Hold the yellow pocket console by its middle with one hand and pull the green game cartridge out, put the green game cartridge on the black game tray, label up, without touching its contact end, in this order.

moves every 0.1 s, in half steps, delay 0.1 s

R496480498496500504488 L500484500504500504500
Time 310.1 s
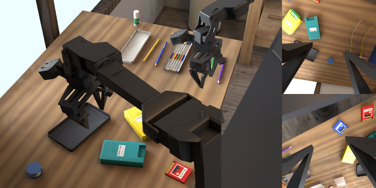C542 R541696480501600501451501413066 L464673420501600499451500413066

R484484497494510506500 L510484507508504506500
R464492498488526509485 L527484517512510509500
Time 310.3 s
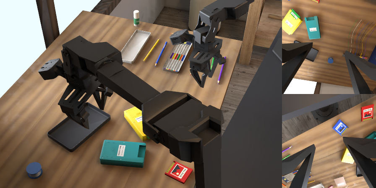C542 R541696480501600501451501413054 L464673420501600499451500413066

R436504497481550511500 L552500531519518513500
R410518499473572511489 L575518548523526517500
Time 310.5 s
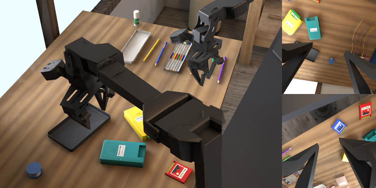C542 R538697480499600497441497419042 L466675422499600501448501415066

R388528500466588510500 L593552563521530517500
R372532501462598506488 L606588575517534515500
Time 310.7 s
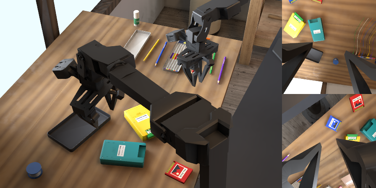C542 R530700480495599490425490435031 L473680427496600506441503419066

R366536501458604502500 L610604580517536517500
R364538503454604498490 L606604585517538517500
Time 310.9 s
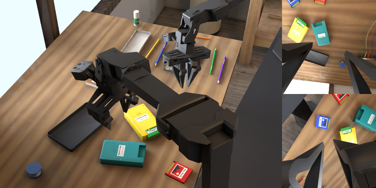C542 R521703480491598482410485460019 L481688433492599511434503425066

R368542505452602494500 L602606585517540517500
R376544502451600490500 L600604583517540517500
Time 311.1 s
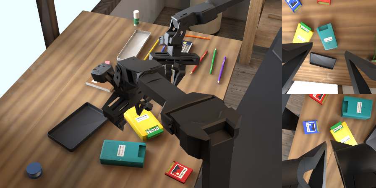C542 R513707480488596476403484482009 L487694438490598514428503430066

R392548504453590488500 L598602579517538519500
R412550503457578488500 L596600575515536519500
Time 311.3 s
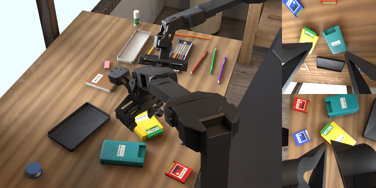C542 R505711480484593468401487511009 L494703444487597520421502438066

R438550503465560490500 L586594570513534517500
R460546504476542493500 L571584560511532515500
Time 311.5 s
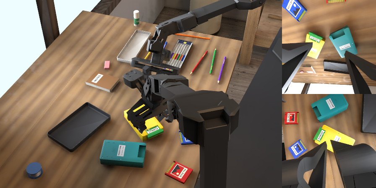C542 R498718481480590461407496536009 L503713451484595526415499447066

R478530503484524497500 L551570553511524513500
L532554544510516509500
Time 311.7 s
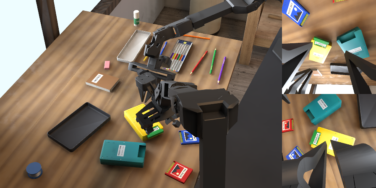C542 R496722481479588458410499544009 L507719455482594529411497454066

R492500502496506500500 L518534535508510506500
L509514526
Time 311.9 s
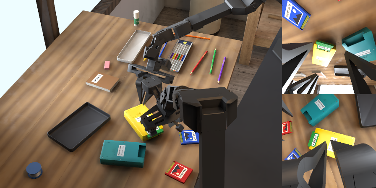C542 R496723481478588458411500545009 L509723457481593530410496456066

R494490500
R494486500498502502500
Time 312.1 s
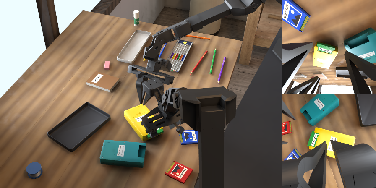C542 R496724481479588458411501546009 L509725458481593531410496457066

hold
R494490500 L501492516
R496500498502500504500 L499496518
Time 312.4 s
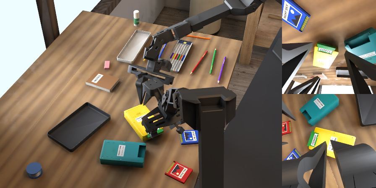C542 R496724481479588458411501546009 L509725458481593531410496457066

R498516498506500504500 L497506520
R500534500508500506500 L495514522506502500500
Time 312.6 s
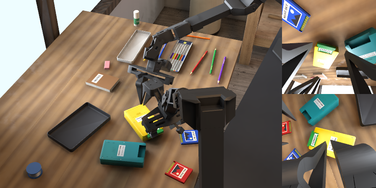C542 R496724481479588458411501546009 L509725458481593531410496458066

R500544496510502505500 L493522524
R500544496510502505500 L489526529
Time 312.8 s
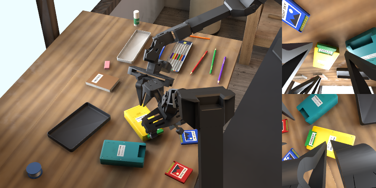C542 R496728482478589461411498546009 L509728459482593531409496458066

R498536494508502504500 L486528531504502502500
R496524494506500504500 L484526535
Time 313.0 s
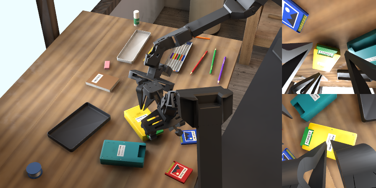C542 R496732482477590464412496546009 L509731460482593532409496458066

R502526496506500500500 L482518535
R510534497506498496500 L484510535
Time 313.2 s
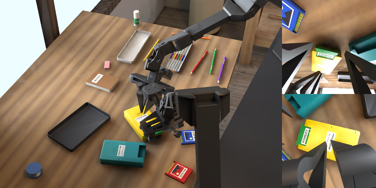C542 R496735482477591465412496547009 L508733462482593531409496459066

R518544501506498492500 L486502533504500502500
R526558503505498490500 L488498531
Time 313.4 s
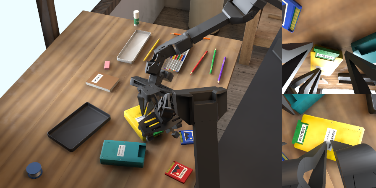C542 R497738482478592467412496546009 L507735463481593531409496459066

R530566504505498488500
R530568504
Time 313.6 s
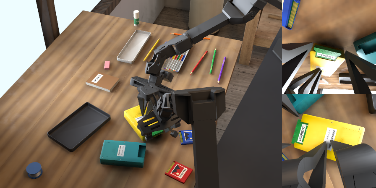C542 R497738482478592467412496546009 L506736465481593532409496459066

hold
L495488512
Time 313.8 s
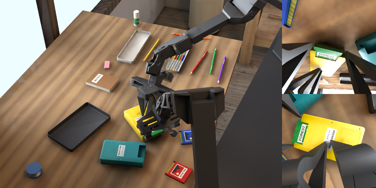C542 R497738482478592467412496546009 L506736466481593532409495459066

hold
L497488514
L497490516502500500460
L499490516502500500460
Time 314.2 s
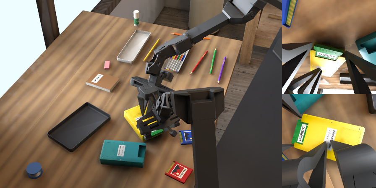C542 R497738482478592467412496546009 L506736466481593532409495459066

L499490514502500500460
L499490514504502500490
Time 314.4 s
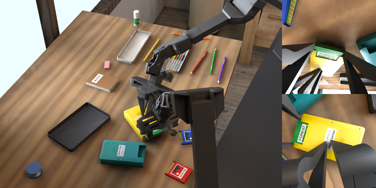C542 R497738482478592467412496546009 L506736466481593531409495459056

L499490514504502500490
R529568511 L501478514506502502490
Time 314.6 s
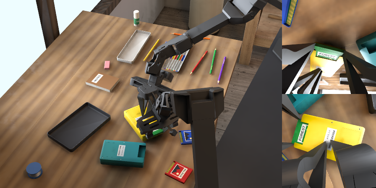C542 R497738482478592467412496546009 L506736466481593531409495458056

R523568523507502488500 L505460512510502501500
R520570531 L508454508512502501500
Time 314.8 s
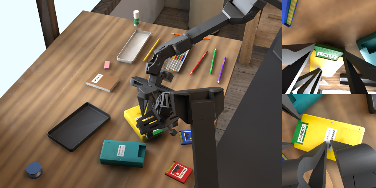C542 R497738482478592466412496546009 L506736466481593531409496458056

R516570535507504488500 L514452499
R516570537 L519454489
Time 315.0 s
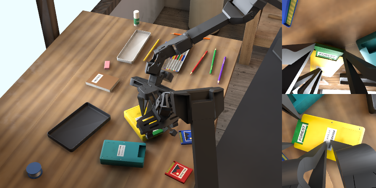C542 R497738482478592466412496546009 L506736466481593531409496459056

L523456483
R514566535507502490500 L525456479510502499500
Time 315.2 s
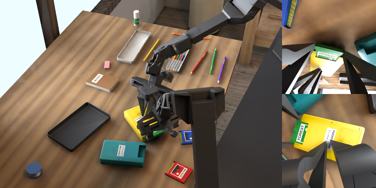C542 R497738482478591466412496547008 L507736465481593532409496459056

R514560529508502492500 L527458475
R515554523 L529458472
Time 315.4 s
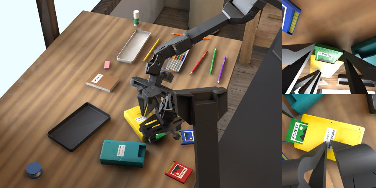C542 R497738482478591466412496547008 L509736461481593531409496459056

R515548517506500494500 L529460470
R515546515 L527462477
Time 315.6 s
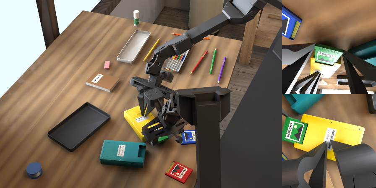C542 R497738482478591466412496547009 L511736457482593532409496459056

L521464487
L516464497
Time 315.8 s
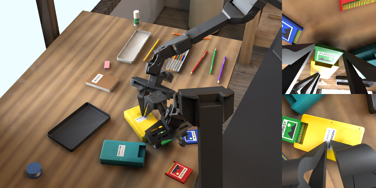C542 R497738482478591466412496547009 L513736454482593532409496459056

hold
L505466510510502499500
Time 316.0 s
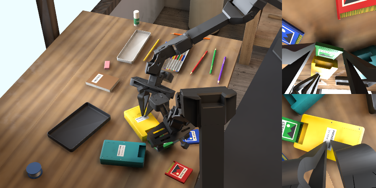C542 R497738482478591466412496547009 L514735453482593532409496459057

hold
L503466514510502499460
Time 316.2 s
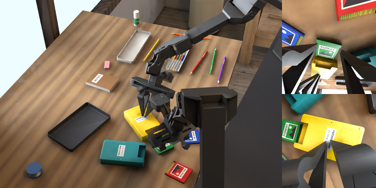C542 R497738482478591466412496547009 L514735453482593532409496459046

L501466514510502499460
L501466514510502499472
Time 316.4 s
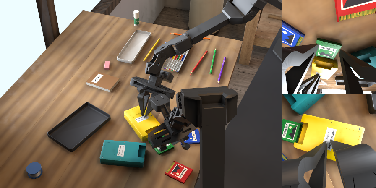C542 R497738482478591466412496547009 L514735453482593532409496459028

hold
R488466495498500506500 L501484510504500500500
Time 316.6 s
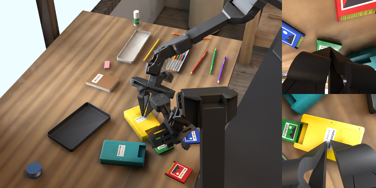C542 R497738482478591466412496547009 L514735453482593533408497460000

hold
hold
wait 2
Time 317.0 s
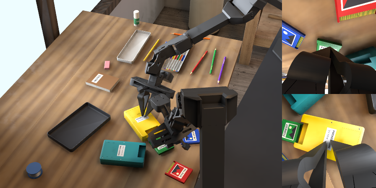C542 R497738482478591466412496547009 L514735452482593533409497460000

L499484510504500502540
L499484510504500502540
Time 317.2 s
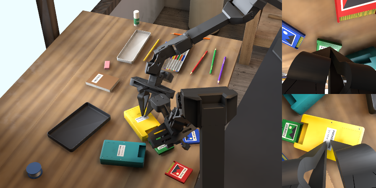C542 R497738482478591466412496547009 L514735452482593533408497460016

L499484510504500500540
L501484510504500500526
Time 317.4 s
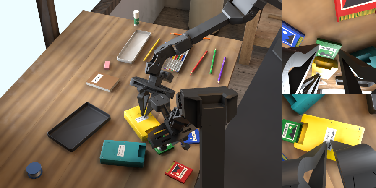C542 R497738482478591466412496547009 L514735453482593533409496460054

hold
hold
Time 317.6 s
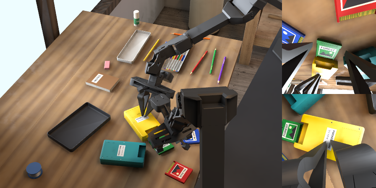C542 R497738482478591466412496547009 L514735452482593533408497460066

hold
L495488512500500500500
L491496516494498498500
L485502523488496495500
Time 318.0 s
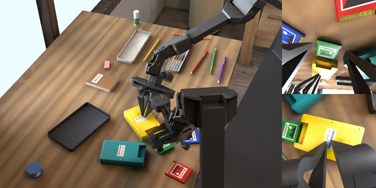C542 R497738482478591466412496547009 L514735453482593532408496460066

L479506527482494493500
L480508531480494491500
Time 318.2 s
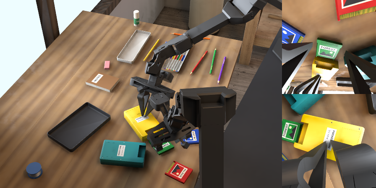C542 R497738482478591466412496547009 L513736454483595528408496460066

L482510531482494491500
L485512529488496493500
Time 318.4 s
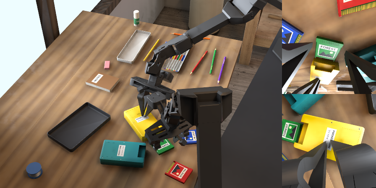C542 R497738482478591466412496547009 L512737455485596523409495459066

L489512525
L491510520
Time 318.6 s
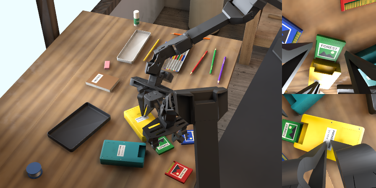C542 R497738482478591466412496547009 L511739457487598517409495459066

L493506516
L495502514
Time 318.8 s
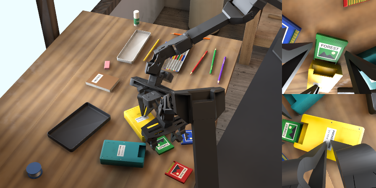C542 R497738482478591466412496547009 L510741458487598516409495458066

hold
hold
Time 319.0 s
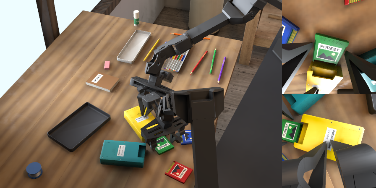C542 R497738482478591466412496547009 L510741458487598516409495458066

L497494512504498500460
L497494512504498500460
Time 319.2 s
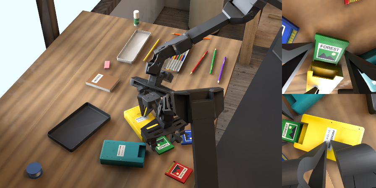C542 R497738482478591466412496547009 L510741458487598516409495459066

L497494512504498500490
L497494510504498500490
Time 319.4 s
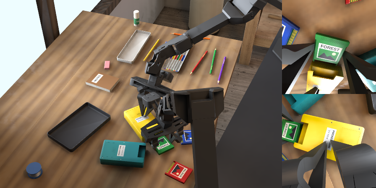C542 R497738482478591466412496547009 L510741458488598516409495458056

R488462497 L497494510504500500490
R484446495497500510500 L499494510
R480426497497502512500 L498484508
R476396499 L500450508506500502500
R478362507 L496412508508498502500
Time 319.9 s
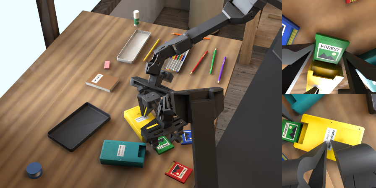C542 R497738482478592466412496547009 L510741458488598516409495458056

R485338527 L483366513510494501500
R488330545497502512540 L457344522512490501500
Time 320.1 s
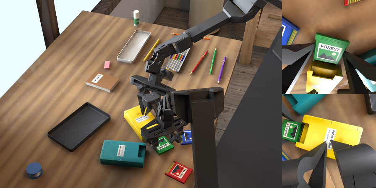C542 R497735482478592467412496547009 L510740457487598515409495458056

R493352558497502510540 L415372524506484502500
R495382558496500508540 L377410528504480502500
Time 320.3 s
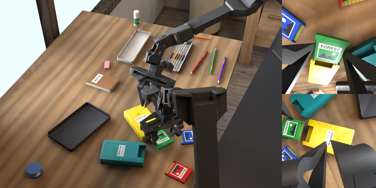C542 R497724486477591467412496547036 L508729458487598515410495456056

R494410542496500508517 L352438534502476502500
L340456536504474502500
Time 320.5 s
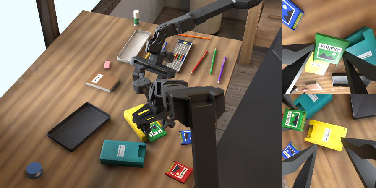C542 R497720491478592467412496547066 L498724459486598514413494451056

L338476534502474502500
L337486532502476502500
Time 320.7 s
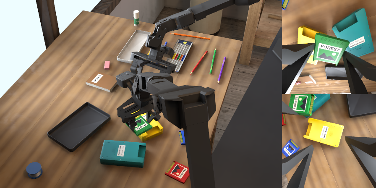C542 R497719492478592467412496547066 L489722461485598513415494447056

L336494534502476500500
L336502534502476500500
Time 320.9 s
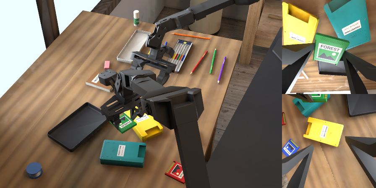C542 R498719493478592467412496548066 L477721463484598512419494442056

L339510532502476502500
L349518530504476502500
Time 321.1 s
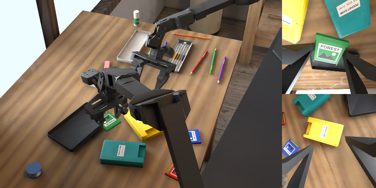C542 R498719493478592467412497548066 L462723466483598511424494435056

L371524525504478502500
L395528519504482502500
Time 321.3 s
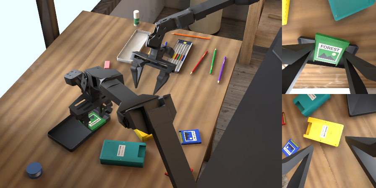C542 R498719493478592467412497548066 L453724468482598510427493432056

L427528516
L455524512504494502500
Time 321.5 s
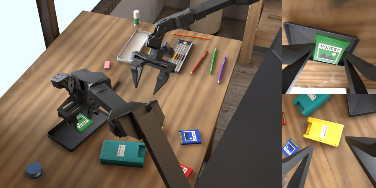C542 R498719493478592467412497548066 L443729469482598509432494427056

L475510511
hold
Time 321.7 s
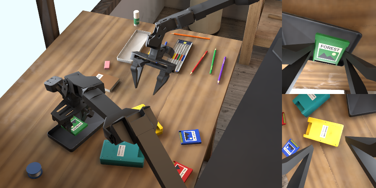C542 R498719493478592467412497548066 L440732470482598508433494426056

L490486509
hold
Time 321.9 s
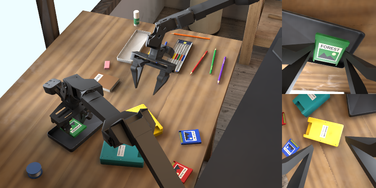C542 R498719493478592467412497548066 L439734470482598508433494426056

L492484506
L490494503502498504500
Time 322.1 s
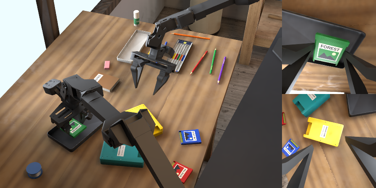C542 R498719493478592467412497548066 L439734470482598508433494426056

L488504501
L488512503
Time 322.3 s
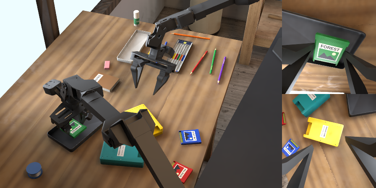C542 R498719493478592467412497548066 L439735470481598508433493426056

L488516505
L490518503
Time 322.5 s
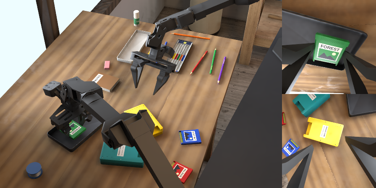C542 R498719493478592467412497548066 L439736470481598508433493426056

L490512503
hold
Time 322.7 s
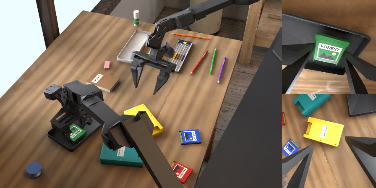C542 R498719493478592467412497548066 L439739469481598507433493426056

L492492504
hold
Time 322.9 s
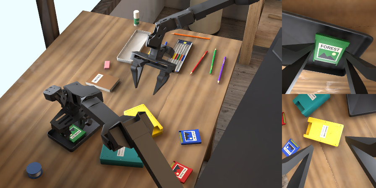C542 R498719493478592467412497548066 L438740469481598508433493426056

hold
L494488504502498502510
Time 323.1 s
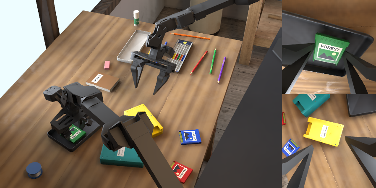C542 R498719493478592467412497548066 L438740469481598508433493426056

hold
hold
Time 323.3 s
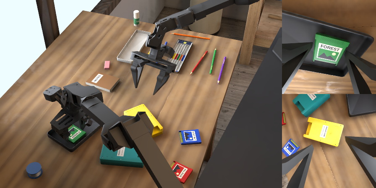C542 R498719493478592467412497548066 L438740469481598508433493426066

hold
L492478506504500504500
L489456513508500506500
L487428517510500507500
L489398517
L493370512
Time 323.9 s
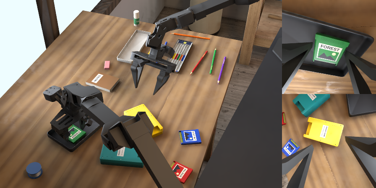C542 R498719493478592467412497548066 L438740469481598508433493426066

L506342504
L520336495
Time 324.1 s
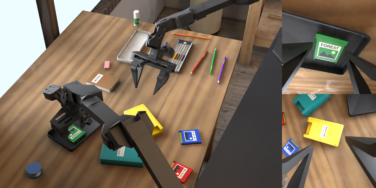C542 R498719493478592467412497548066 L438735469481598508434493425066

L527348489
L526370491
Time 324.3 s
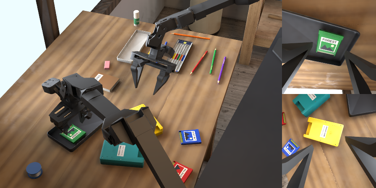C542 R498719493478592467412497548066 L440727467481598508434493425066

hold
L504422504
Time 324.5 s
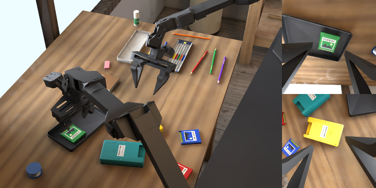C542 R498719493478592467412497548066 L443722466480598508434493426066

hold
hold
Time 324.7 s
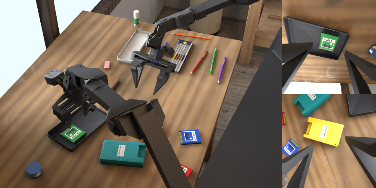C542 R498719493478592467412497548066 L443720465480598508434493426066

hold
hold
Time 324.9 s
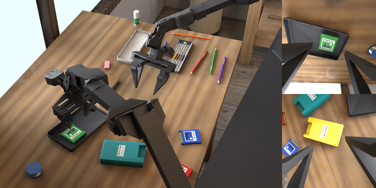C542 R498719493478592467412497548066 L443721465481598508434493426066

L495438514
hold
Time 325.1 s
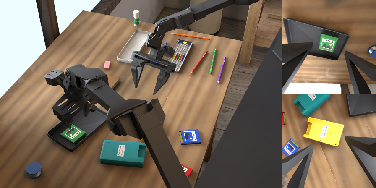C542 R498719493478592467412497548066 L443721465481598508434493426066

hold
hold
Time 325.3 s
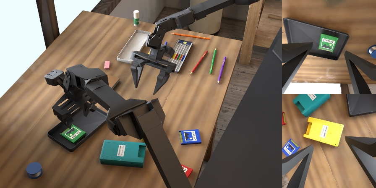C542 R498719493478592467412497548066 L443721465481598508434493426066

hold
hold
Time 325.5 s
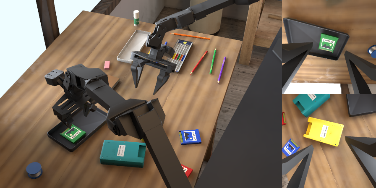C542 R498719493478592467412497548066 L443721465481598508434493426066

done
